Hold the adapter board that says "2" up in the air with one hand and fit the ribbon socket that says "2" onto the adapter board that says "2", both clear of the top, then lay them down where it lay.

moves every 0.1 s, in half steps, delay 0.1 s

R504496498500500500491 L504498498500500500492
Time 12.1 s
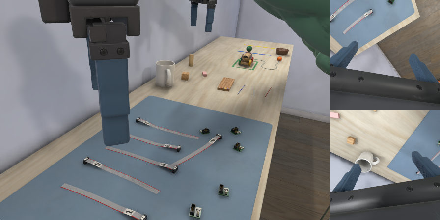C527 R533538484500600500532500405110e633511558 L487530309500600500532500405110e589528255

R501498496497504500500 L507500507500496500500e496496510
R498500493496512502488 L514508521500490500484e502484507
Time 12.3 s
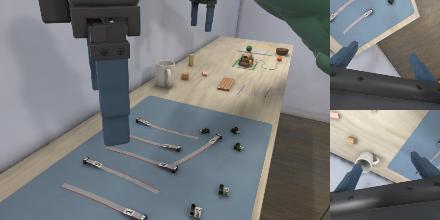C527 R533538484501600499531499405101e633511558 L488530310500600500533500406102e589527254

R492502488489528500500 L525518547500480500500e509472505
R486502479480544501491 L536530574501468501491e513456507
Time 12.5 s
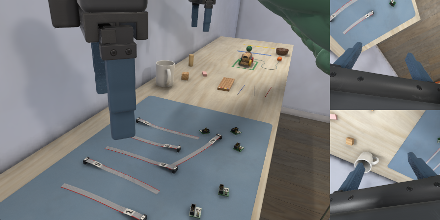C527 R533539483500600498526498404093e633511558 L489532312500600500537500407094e590526254

R482504472476556500500 L545540596501458501500e519438512
R479506470474558498491 L550546603500452500492e511448521
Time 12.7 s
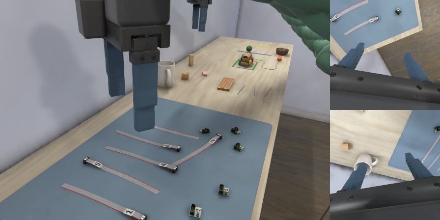C527 R531539481499599490508490401084e633511558 L493536321500600500549500413085e592521254

R477506468472560496500 L551550604500450500500e493480526
R476506467470562491491 L550552605503450500492e483500528
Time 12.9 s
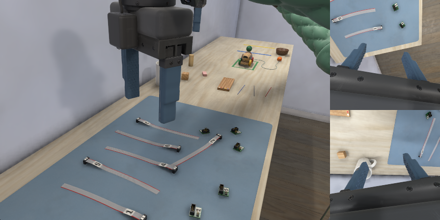C527 R527541477496598478481478404075e633511558 L499542335500600499567499426077e594514256

R477506466470560489500 L548552604503452500500
R479506464470558486491 L550550605501452501491
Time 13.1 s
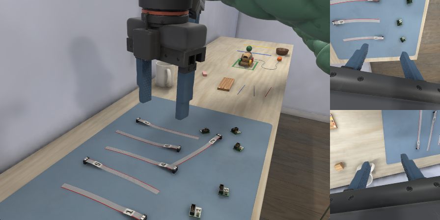C527 R524542474495595469460470413066e633510557 L504548346500600500579500438069e593513258

R480506465468558484500 L553552608500452500500
R479508467467558480491e491498498 L553552608501452499492
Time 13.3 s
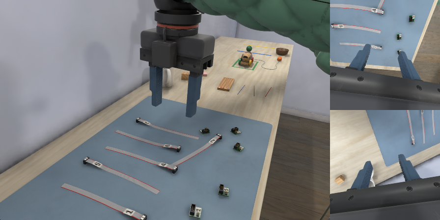C527 R522543470493591460441464428057e633511558 L509554357500600499588500453060e591513262

R479508467468556479500e490496496 L550552605503452500500
R476508464466554475491e483500495 L550554605501452501492
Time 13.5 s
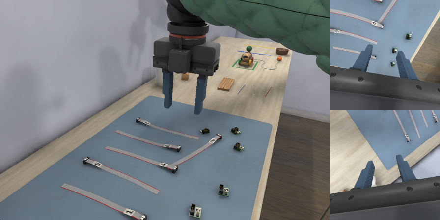C527 R520544468491588453428462442048e634510557 L513558366500600500594500465052e590513264

R477510463466552472500e469532507 L550554603501454501500
R477510463466552469500e460562517 L550556605500452500500
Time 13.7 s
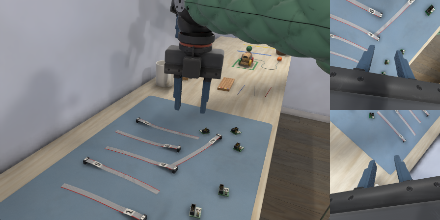C527 R516545463489581443412465467039e632511558 L519566379500600500599500486044e587512272

R476510464466548469500e454580523 L547556603500452500500
R477510463466546466500e450590522 L548558601501454501500
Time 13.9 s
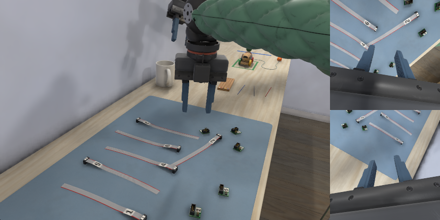C527 R514547460487575436405473487039e629519560 L524572390500600499600500503044e584511279

R480512460467542465500e446604521 L545560593503458500500
R481514461470536467500e450594513 L540556578503464500500
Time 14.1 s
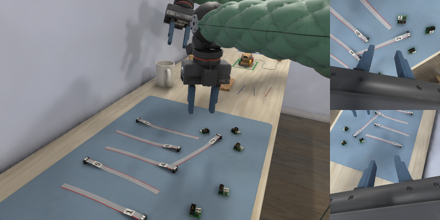C527 R511548456486569429401485504039e624528562 L529578400500600500598500519044e582510286

R484514464476528476500e461562504 L529548557500472500500
R492510471485516484500e476526500 L518534533500484500500
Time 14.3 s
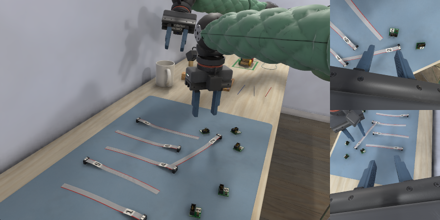C527 R509551452485564424401496516039e621534563 L532584407500600499596500529044e580510291

R499504483493508493500e483514498 L510516512501494501500
Re487514499 L506504503
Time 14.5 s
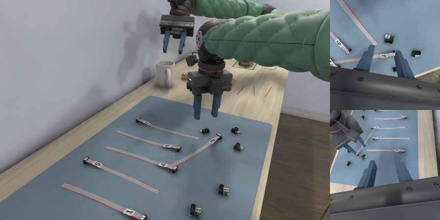C527 R508551450485562423402500519039e620535563 L533587409500600500595500532044e580511293

R504498498 L503498500
R503496500500500500500
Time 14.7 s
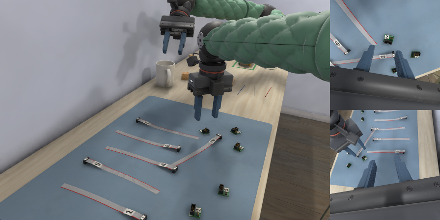C527 R508551450484562423402500520039e620535563 L533587409499600500595500532044e580511293

hold
hold
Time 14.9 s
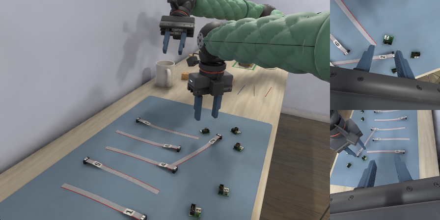C527 R508551450484562423402500520039e620535563 L533587409500600500595500532044e579511293

hold
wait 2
R507496498 L506494497
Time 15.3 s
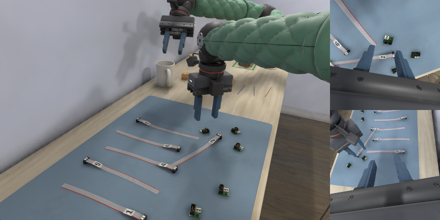C527 R508551450484562423402500520039e620535563 L533587409500600500595500532044e579511293

R507494498
hold
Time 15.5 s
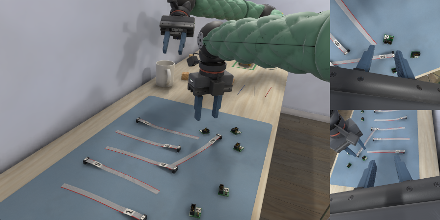C527 R508551450484562423402500520039e620535563 L533587409500600500595500532044e580511293

hold
hold
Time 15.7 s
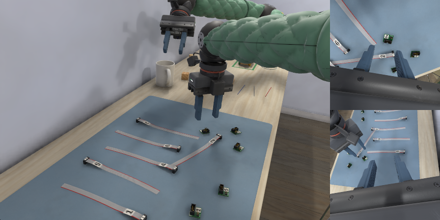C527 R508551450484562423402500520039e620535563 L533587409500600500595500532044e580511292

L503506500500498500496
L506516503500498500492
L507532507500496500500
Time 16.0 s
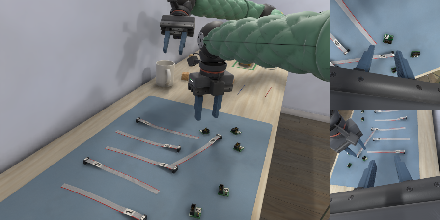C527 R508551450484562423402500520039e620535563 L533587409500600500595500532042e580511292

L507540507500496500496
L506540505501496499500e485524516
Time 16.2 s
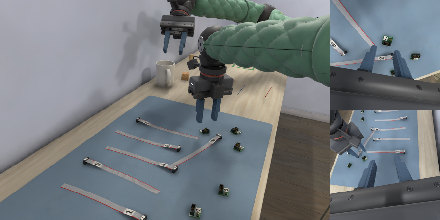C527 R508551450484562423402500520039e620535563 L534590410500600500594500533036e579513293

L504532501500498500496
L503522500
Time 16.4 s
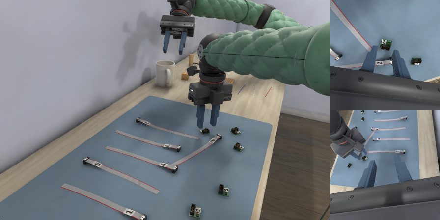C527 R508551450484562423402500520039e620535563 L534595410500600500594500535032e578514294

L503512500
L503504500
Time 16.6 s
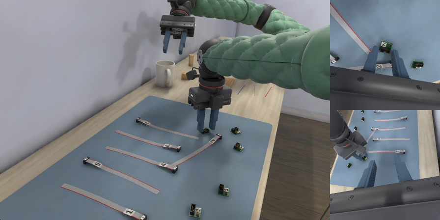C527 R508551450484562423402500520039e620535563 L534598410500600500594500535028e577515295

hold
hold
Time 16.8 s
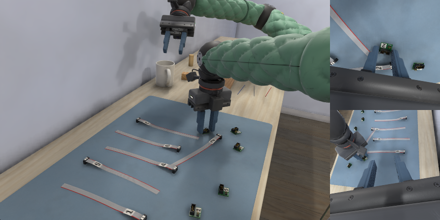C527 R508551450484562423402500520039e620535563 L534599411500600500594500535028e577515295

L503496500500500500497
hold
hold
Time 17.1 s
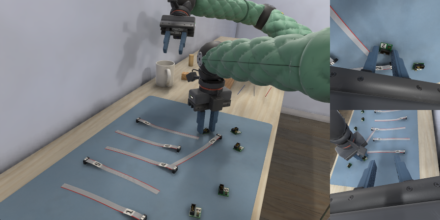C527 R508551450484562423402500520039e620535563 L534599411500600500594500535028e577515295

L503498497500500500497
hold
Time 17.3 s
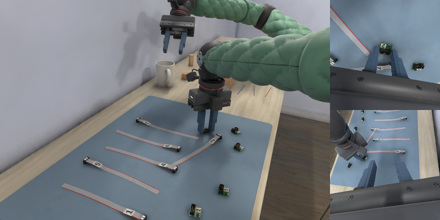C527 R508551450484562423402500520039e620535563 L534599411500600500594500535025e577515295

L503496500501500501497
L503496500
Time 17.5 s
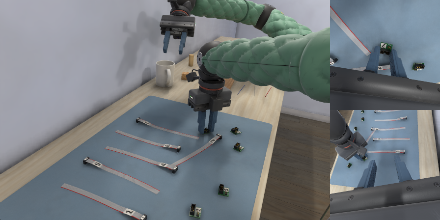C527 R508551450484562423402500520039e620535563 L534599410500600500594500535022e577515295

L503496500500500500497
hold
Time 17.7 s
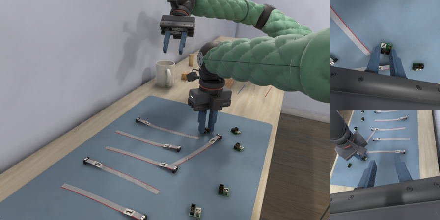C527 R508551450484562423402500520039e620535563 L534599411500600500594500535020e577515294

hold
hold
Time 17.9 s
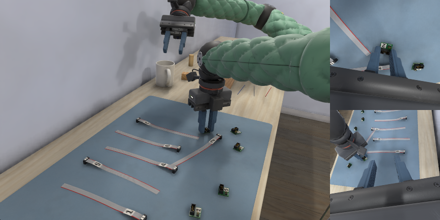C527 R508551450484562423402500520039e620535563 L534599411500600500594500535020e577515295

hold
L500482500503500500490
L497462503504502498500
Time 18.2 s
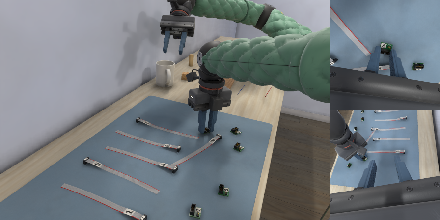C527 R508551450484562423402500520039e620535563 L534599411500600500594500535020e577515294

L488432513510508498500
L476410526518516498500
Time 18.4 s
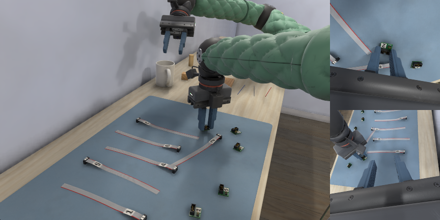C527 R508551450484562423402500520039e620535563 L534595411501600501594499535020e577515294

L466394537525522499500
L458390546531524499500
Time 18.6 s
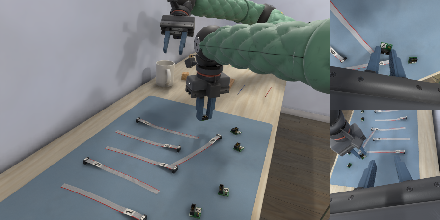C527 R508551450484562423402500520039e620535563 L531587414502600507595496530020e578515293

L454392553534526499500e481532523
L452394559537528501500e477538534
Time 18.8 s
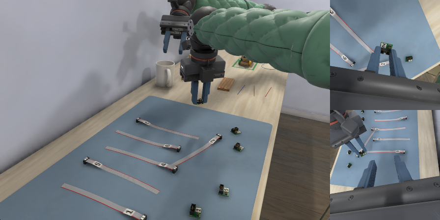C527 R508551450484562423402500520039e620535563 L526573420504598520598492518020e576518294

L449396564540530504500e475544542
L449402570541530505500
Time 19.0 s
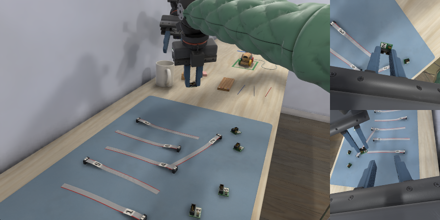C527 R508551450484562423402500520039e620535563 L522565425506596529599491510020e575520295

L452416573540528507500
L457430577539526508500
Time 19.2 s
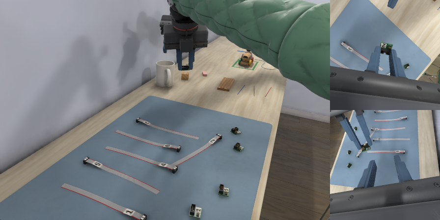C527 R508551450484562423402500520039e620535563 L515552433510589544600492495020e572526302

L468458571533520509500
L479484562524514506500
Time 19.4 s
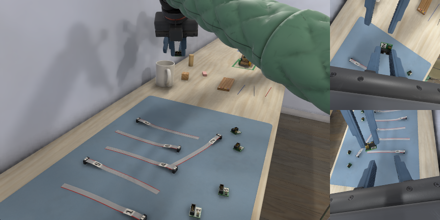C527 R508551450484562423402500520039e620535563 L510546441512583554599496485020e569531308

L493502543513506504500
L502508524506502503500
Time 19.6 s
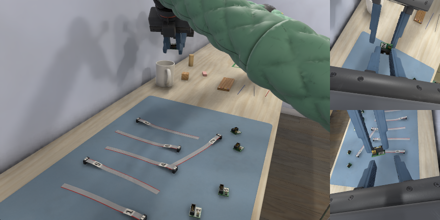C527 R508551450484562423402500520039e620535563 L508546446513580559598498481020e569532310

R506496497 L505504507
hold
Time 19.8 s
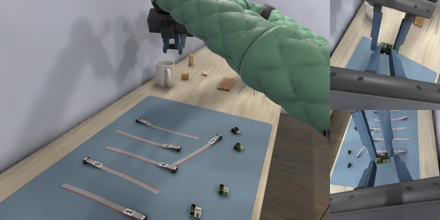C527 R508551450484562423402500520039e620535563 L508547449512579561598500480020e568534312

hold
L503496500
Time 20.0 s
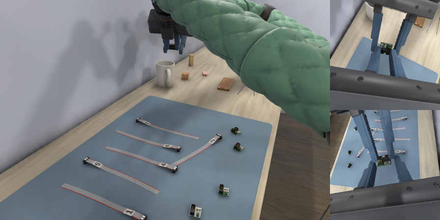C527 R508551449484562423402500520039e620535563 L508547449512578561598500480020e568534312

hold
hold
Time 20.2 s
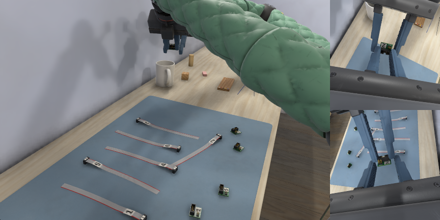C527 R508551450484562423402500520039e620535563 L508547449512578561598500480020e568534312

R503496500500500500461
hold
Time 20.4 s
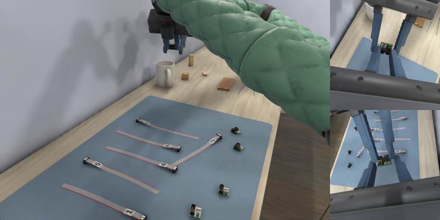C527 R508551450484562423402500520039e620535563 L508547450512579561598500480020e568534312

hold
hold
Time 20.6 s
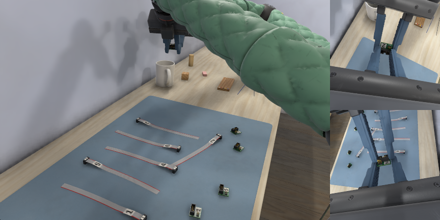C527 R508551450485562423402500520024e620535563 L508547449512579561598500480020e568534312

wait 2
L504498498500500500511
hold
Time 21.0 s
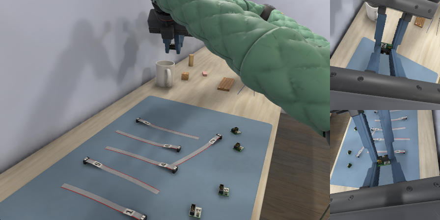C527 R508551450485562423402500520024e620535563 L508547449512579561598500480020e568534312

hold
L503496500
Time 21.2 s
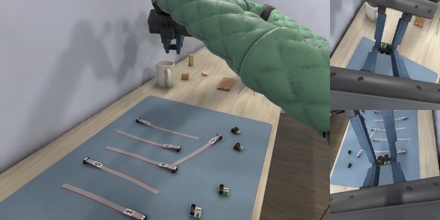C527 R508551450485562423402500520024e620535563 L508547449512579561598500480031e568534312

L504492493
L503484481499502501500
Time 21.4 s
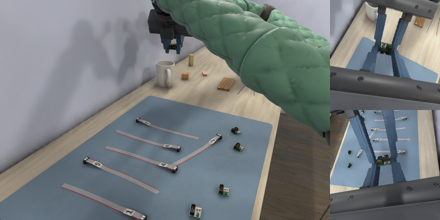C527 R508551450484562423402500520024e620535563 L508547449512579561598500480031e568534312

L514486458492506506505
L531500431482514513500
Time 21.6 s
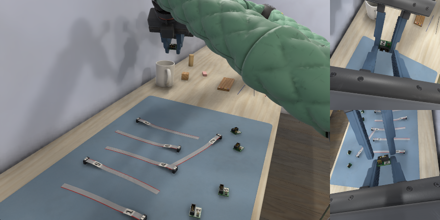C527 R508551450484562423402500520024e620535563 L508546447512579560598500479036e568534311

L547524416475520518504
L556548413471524520500
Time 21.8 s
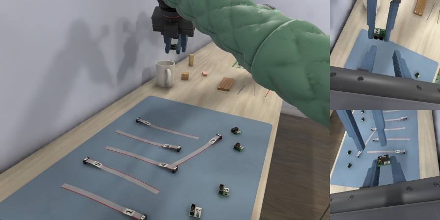C527 R508551450484562423402500520024e620535563 L513548437510585551596505472040e570530302

L560564417468526520500e513486450
L560572422467528518500e515486454
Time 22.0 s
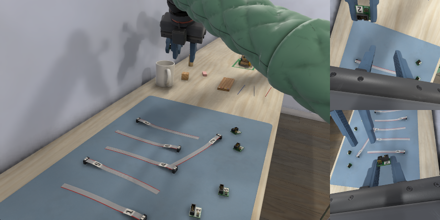C527 R508551450484562423402500520024e620535563 L518553430509590543593508465040e571529299

L561576428468528514500
L560580435469526513500
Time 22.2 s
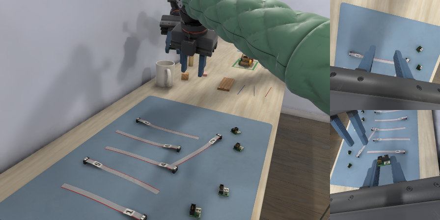C527 R508551450484562423402500520024e620535563 L525563421506595530588509453040e574527290

L558584434469526513500
L556584440469526510500
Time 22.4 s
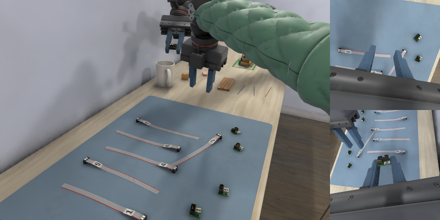C527 R508551450484562423402500520024e620535563 L530570416504598521584509446040e575527288

L552582447472524507500
L544576459476520505500e499506499
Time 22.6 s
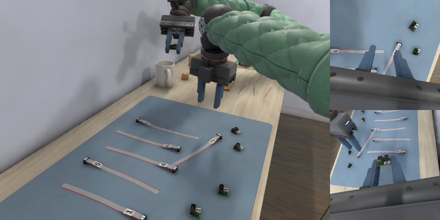C527 R508551450484562423402500520024e620535563 L535579410502599511578505438040e576526285

L531562469483514504500
L518540484
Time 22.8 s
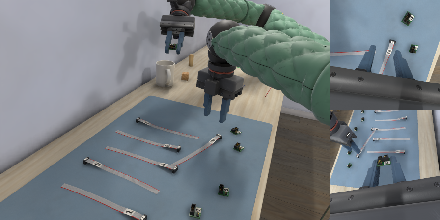C527 R508551450485562423402500520024e620535563 L540588405500600502573501432040e576527283

L508522491497502500500
hold
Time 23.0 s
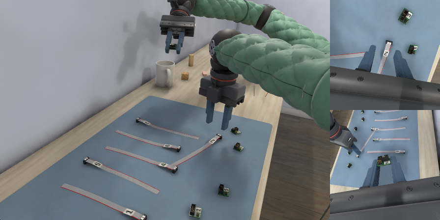C527 R508551450484562423402500520024e620535563 L540591404500600501572500431040e576528282

L504500498
hold
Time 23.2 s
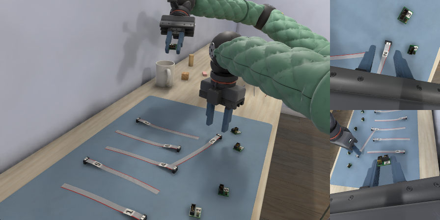C527 R508551450484562423402500520024e620535563 L540592404500600500572500431040e576528283

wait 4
L501496501
hold
hold
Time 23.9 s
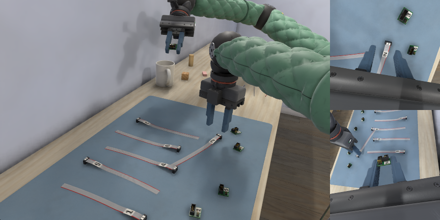C527 R508551450484562423402500520024e620535563 L540592404500600500572500431040e576528283

L503498497
L503500497500500500496
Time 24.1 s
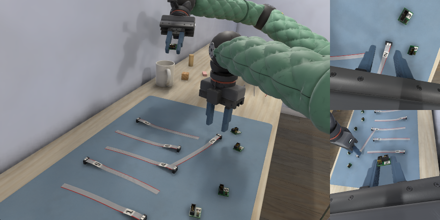C527 R508551450484562423402500520024e620535563 L540591404500600500572500431040e576528283

L508506500
L516516501500500500492
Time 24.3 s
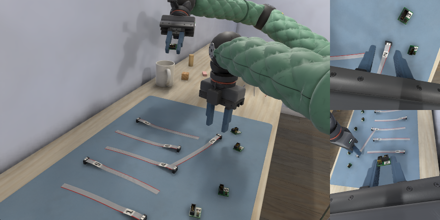C527 R508551450484562423402500520024e620535563 L540592404500600500572500431040e576528283

L516526501
L511528500499500501496
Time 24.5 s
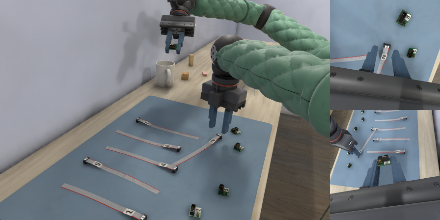C527 R508551450484562423402500520024e620535563 L542595404500600500572500431032e575529283

L508522500
L506514500
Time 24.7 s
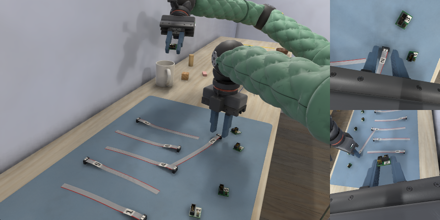C527 R508551450484562423402500520024e620535563 L543598404500600500572500431028e575530283

L504506498
hold
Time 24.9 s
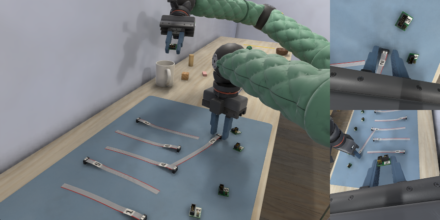C527 R508551450485562423402500520024e620535563 L543599404500600499572500431028e575531283

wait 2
L501496499500500500472
hold
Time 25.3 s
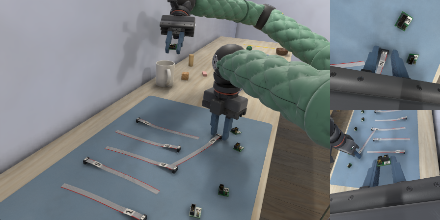C527 R508551450484562423402500520024e620535563 L543599404500600499572500431028e575531283

hold
hold
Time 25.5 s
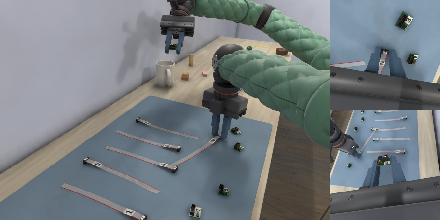C527 R508551450484562423402500520024e620535563 L543599404500600499572500431016e575531283

hold
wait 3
L503480500
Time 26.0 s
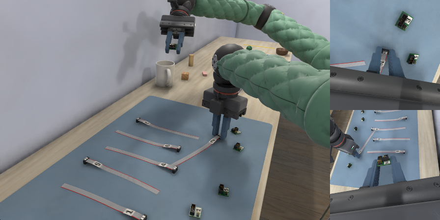C527 R508551450484562423402500520024e620535563 L543599404500600499572500431016e575531283

L503460500
R506496500 L500424503503498500500
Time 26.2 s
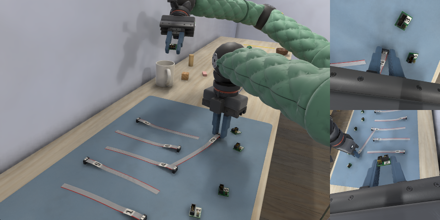C527 R508551450485562423402500520024e620535563 L543597404500600499572500431016e575531283

L495398506506496500500e510462509
L489380512507494498500e511456515
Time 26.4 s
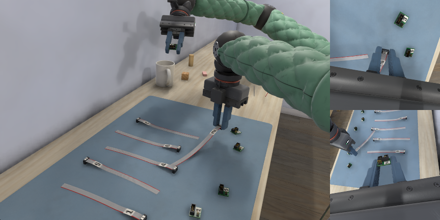C527 R508551450484562423402500520024e620535563 L542586405500600501573501432016e577525283

L482372519510490498500e508462518
L471374528515486495500e501474525
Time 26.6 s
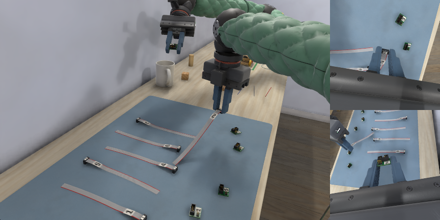C527 R509551450484562423402500520024e620535563 L540572407501600505575502434016e578520284

L462380536521484495500e497482533
L451390547527478492500
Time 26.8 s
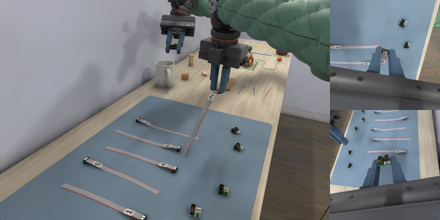C527 R508551450484562423402500520024e620535563 L536560411503599512579505439016e579517286

L442398560531474490500
L431416575536470484500
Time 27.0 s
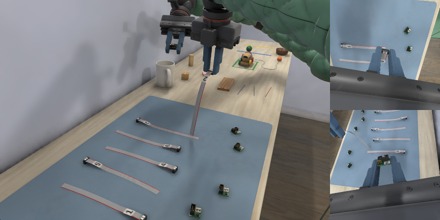C527 R508551450484562423402500520024e620535563 L532552415505598520583507445016e578516288

L421430585542466481500
L419456591542464478500
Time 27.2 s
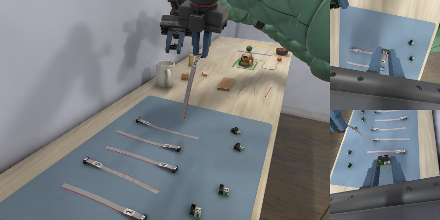C527 R508551450484562423402500520024e620535563 L524543424508594533589508455016e576518293

L423480592540466477500
L440502583535474480500e470558568
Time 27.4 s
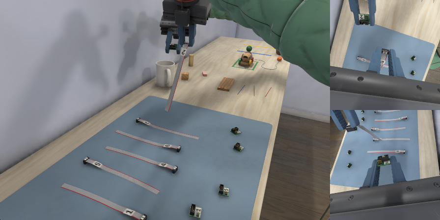C527 R508551450485562423402500520024e620535563 L514539436511586550596504471016e572525304

L459516568525480485500
L479520546514488491500
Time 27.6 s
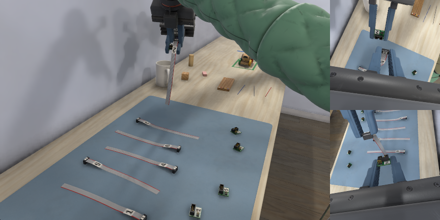C527 R508551450485562423402500520024e620535563 L509541443513580559598501478016e570529309

L495518526
R504496498 L502510510503498500500
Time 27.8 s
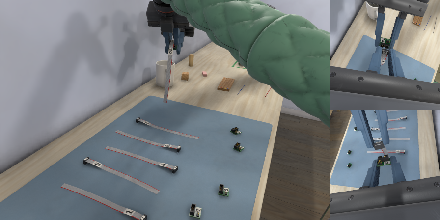C527 R508551450485562423402500520024e620535563 L508542446513579560598499480016e569530310

hold
hold
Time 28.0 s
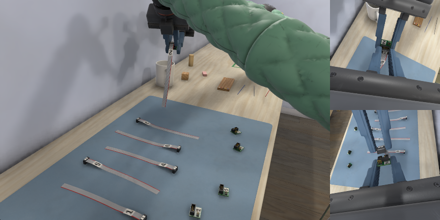C527 R508551450484562423402500520024e620535563 L508543447512578561598500480016e569531310

hold
hold
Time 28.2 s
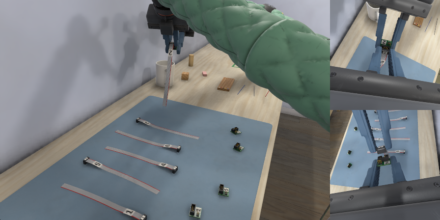C527 R508551450484562423402500520024e620535563 L508543447512578561598500480016e569532310

hold
L504498501
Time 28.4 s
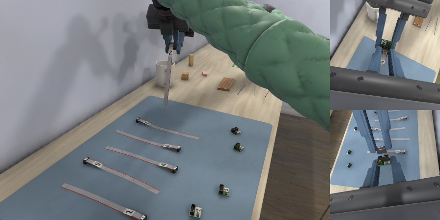C527 R508551450484562423402500520024e620535563 L508544447513578561598500480016e569532310

L506502503
L504504504
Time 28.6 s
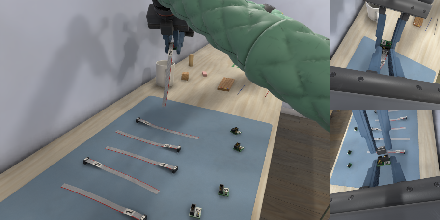C527 R508551450484562423402500520024e620535563 L508544447512578561598500480016e569532311

L504502504
L504502504
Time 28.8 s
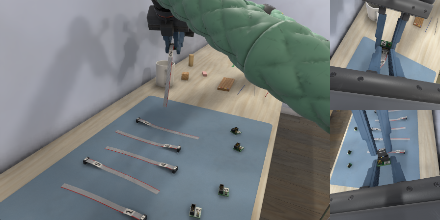C527 R508551450484562423402500520024e620535563 L508545448513578561598500480016e569532311

L506504505
L506506505
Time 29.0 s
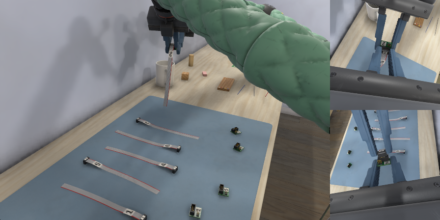C527 R508551450485562423402500520024e620535563 L508545448512578561598500481016e569532311

L506510508
L506512511
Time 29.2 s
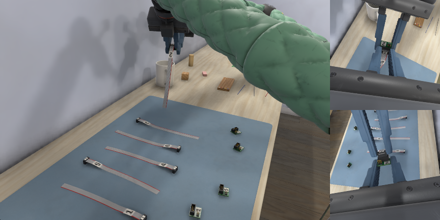C527 R508551450485562423402500520024e620535563 L508545448512578561598500481016e569532311

L508514512
L508514512
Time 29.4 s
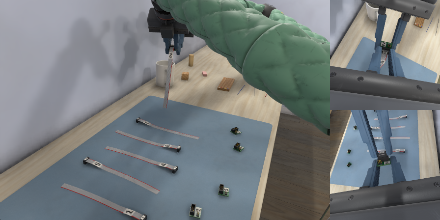C527 R508552450485563424402500520024e620535563 L508546449512578561598500481016e568533311

L508514512
hold
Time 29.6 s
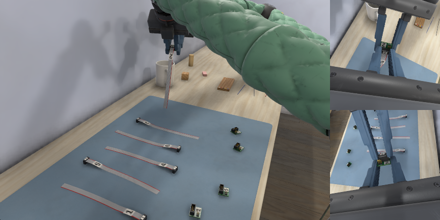C527 R508552450485563424402500520024e620535563 L508547449512578561598500481016e568533312

L507508510
hold
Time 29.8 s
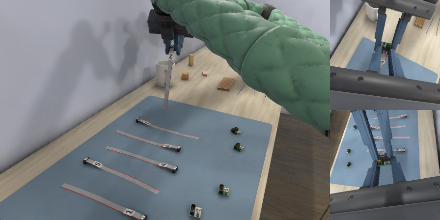C527 R508552450485563424402500520024e620535563 L508547449512578561598500481016e568533312

hold
L506500503
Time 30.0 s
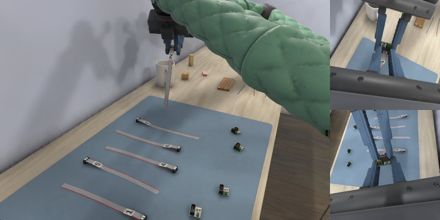C527 R508552450485563424402500520024e620535563 L508547449512578561598500481016e568533312

L504494498
L503490494
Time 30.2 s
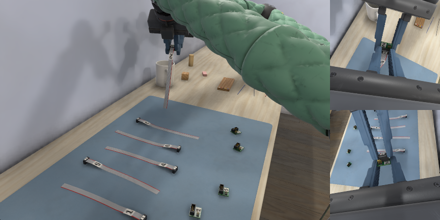C527 R508552450485562423402500520024e620535563 L508547449512578561598500481016e568533312

L504488493
L503490494
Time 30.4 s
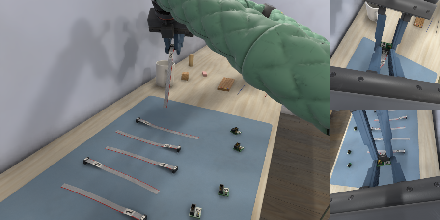C527 R508551450484562423402500520024e620535563 L508546449512578561598500480016e568533312

L503492494
hold
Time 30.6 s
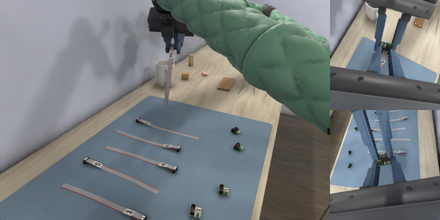C527 R508551449484562423402500520024e620535563 L508546449512578561598500480016e568533311

hold
R503496500
hold
R504498501
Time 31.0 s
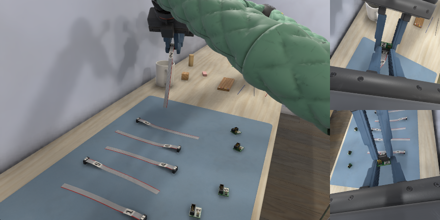C527 R508551449484562423402500520024e620535563 L508546448512578561598500481016e569533311

hold
R504498501500500500515
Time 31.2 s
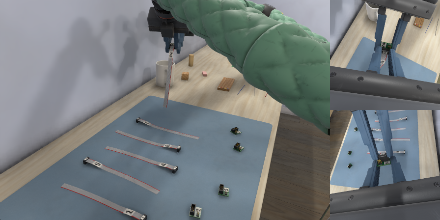C527 R508550449484562423402500520024e620535563 L508545448512578561598500480016e568533311

L503496497
L503498500
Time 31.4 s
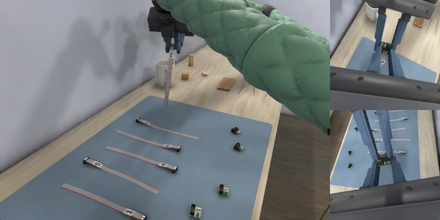C527 R508551449484561423402500520024e620535563 L508546449513578561598500480016e568533311

L503500500
hold
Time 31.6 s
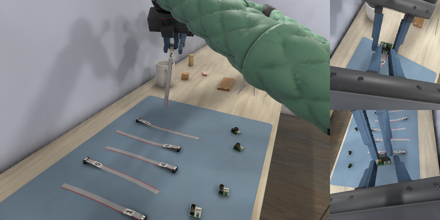C527 R508551450485562423402500520039e620535563 L508546449513578561598500480016e568533311

R506492505
R506486517
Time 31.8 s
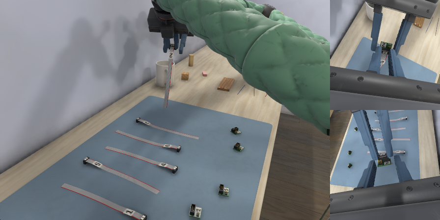C527 R508551450485562423402500520039e620535563 L508546449513578561598500480016e568533311

R511470535 L509496487497498500500
R514456553 L519498471490496499500
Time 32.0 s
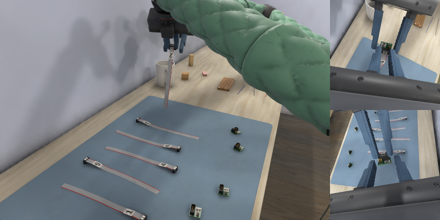C527 R509549452485562423402500520039e623535564 L508546449513578561598499481016e569533311

R517444562e519514509 L536498440481490497500
R517448559e507530510 L551500411471482493500
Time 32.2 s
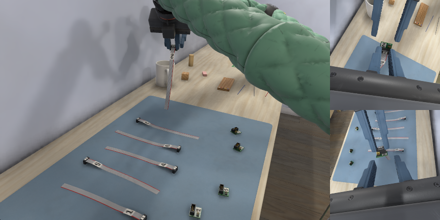C527 R510544458484561423402500520039e626535565 L510546445512581558598498483016e570529306

R513460542e502526507 L559500389466476493500
R508474527 L566504378463474493500
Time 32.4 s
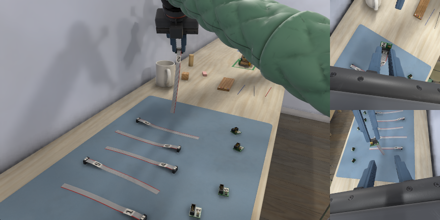C527 R511540463484561423402500520039e627536565 L514547438510585552599495488016e572526301

R505486515 L568504373462472495500
L570504374460472496500e550430437
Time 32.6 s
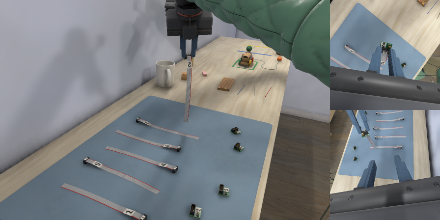C527 R512538466484561423402500520039e629536566 L521547425507591542600492499016e576519292

L570504374460472496500e554430441
L570504377463474499500e556436442
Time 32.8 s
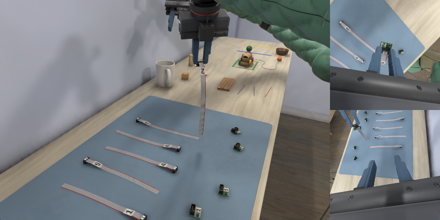C527 R512537467484562423402500520039e629536566 L529548409504596526599492513016e585507280

L568504375466474501500e557446441
L567506377469476501500e557454441
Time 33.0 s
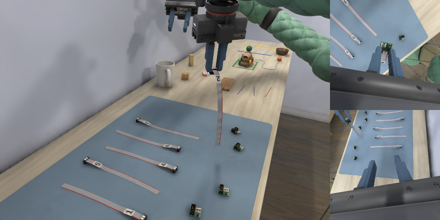C527 R512537467485561423402500520039e629536566 L536549396502599515597495523016e592501272

R504496498 L546532426477482501500e529478475
R503496500 L515568495486488501500
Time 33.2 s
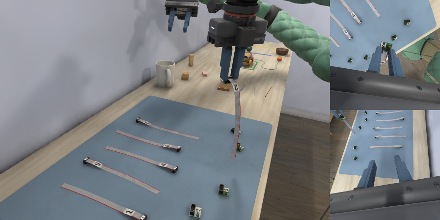C527 R512537467485562423402500520039e629536566 L543550384500600505595498532016e597497267

L488594554
L472596583
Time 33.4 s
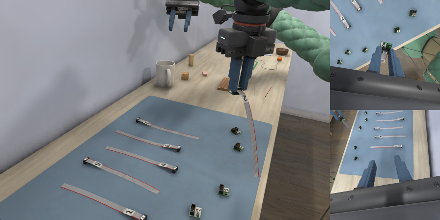C527 R513537467484562423402500520039e629536566 L543556384500600502594499534016e596498269

R503498500 L468592588499500501500
L472590583e442544590
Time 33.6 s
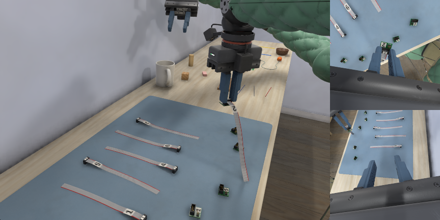C527 R512538467485562423402501520039e628537566 L540567393501600500594499535016e590502277

R508492497 L479590570e450546579
L485584552e459548560
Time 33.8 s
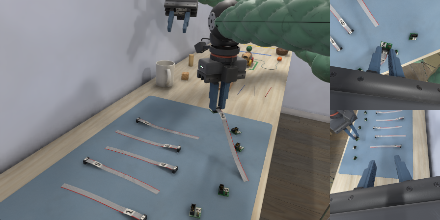C527 R512537467485562423402500520039e629536566 L536579404501600499594500535016e582508289

L490578532e465548544
R501496499 L492564517e473542529
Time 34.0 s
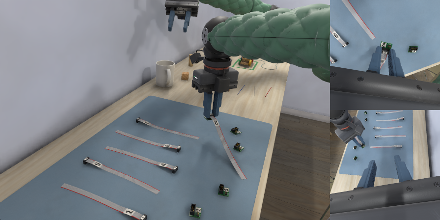C527 R512537467485562423402500520039e629536566 L535586408500600499594500535016e581510291

R503496497 L498546509e481532518
L501528501
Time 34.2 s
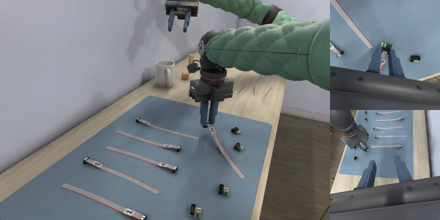C527 R512537467485562423402500520039e629536566 L534595410500600500594500535016e578515294

L503512500
hold
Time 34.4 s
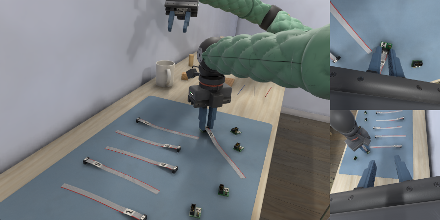C527 R512537467485562423402500520039e629536566 L534597411500600500594500535016e577515294

R503496500 L503498500
hold
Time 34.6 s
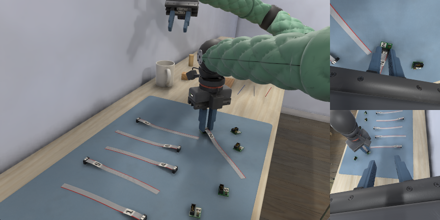C527 R512537467485562423402500520039e629536566 L534598411500600500594500535016e577515294

hold
hold
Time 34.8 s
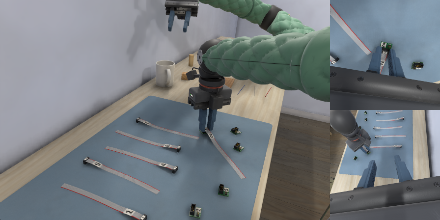C527 R512537467485562423402500520039e629536566 L534598411500600500594500535016e577516294

L501496499500500500516
hold
hold
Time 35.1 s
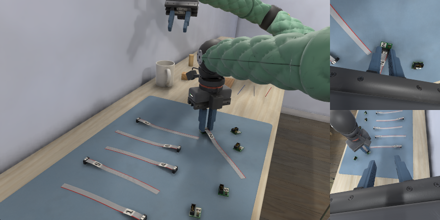C527 R512537467485562423402500520039e629536566 L534598411500600500594500535024e577516294

hold
L504494498500500500504
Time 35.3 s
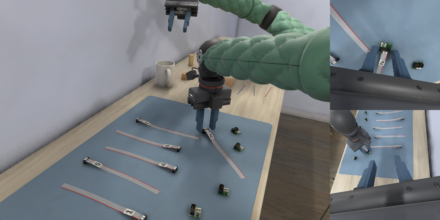C527 R512537467485562423402500520039e629536566 L534598411500600500594500535032e577516294

L504482498
L501464499501500501509
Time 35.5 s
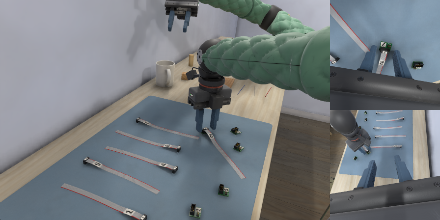C527 R512537467485562423402500520039e629536566 L534597411500600500594500535036e577515294

L501440499
L501420499500500500505
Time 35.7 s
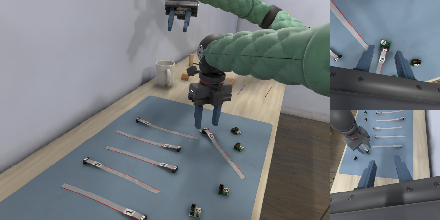C527 R512537467485562423402500520039e629536566 L534593411500600500594500535045e578514294

L504414498
L504426498
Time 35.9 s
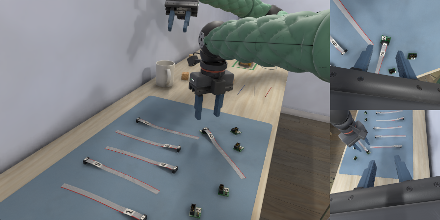C527 R512537467485562423402500520039e629536566 L534583411500600500594500535050e580509294

L503448500
L501468499e502490513
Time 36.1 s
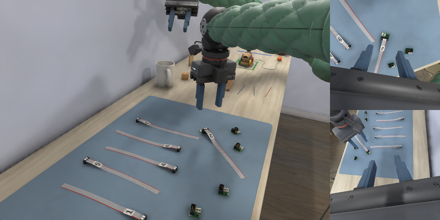C527 R512537467485562423402500520039e629536566 L534577411500600500594500535050e581507294

L501486499
hold
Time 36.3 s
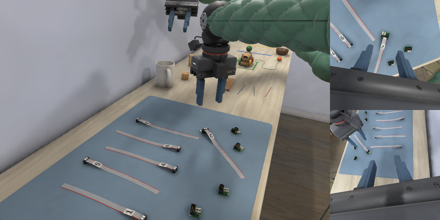C527 R512537467485562423402500520039e629536566 L534575411500600500594500535050e582506294

hold
hold
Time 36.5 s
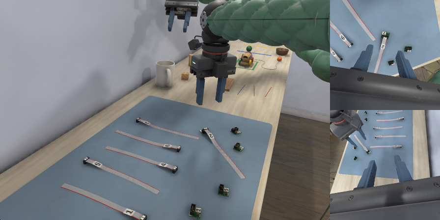C527 R512537467485562423402500520039e629536566 L534575411500600500594500535050e582506294

hold
hold
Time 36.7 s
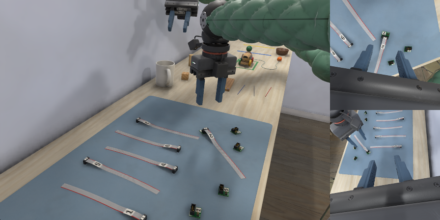C527 R512537467485562423402500520039e629536566 L534575411500600500594500535050e582506294

L503496500
hold
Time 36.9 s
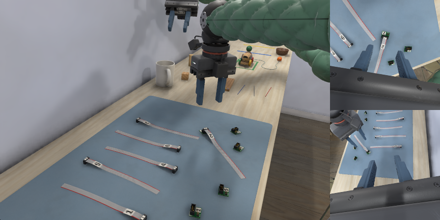C527 R512537467485562423402500520039e629536566 L534575411500600500594500535050e582506294

hold
hold
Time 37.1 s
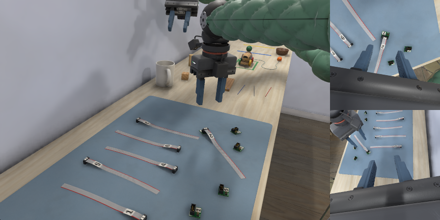C527 R512537467485562423402500520039e629536566 L534575411500600500594500535050e582506294

done
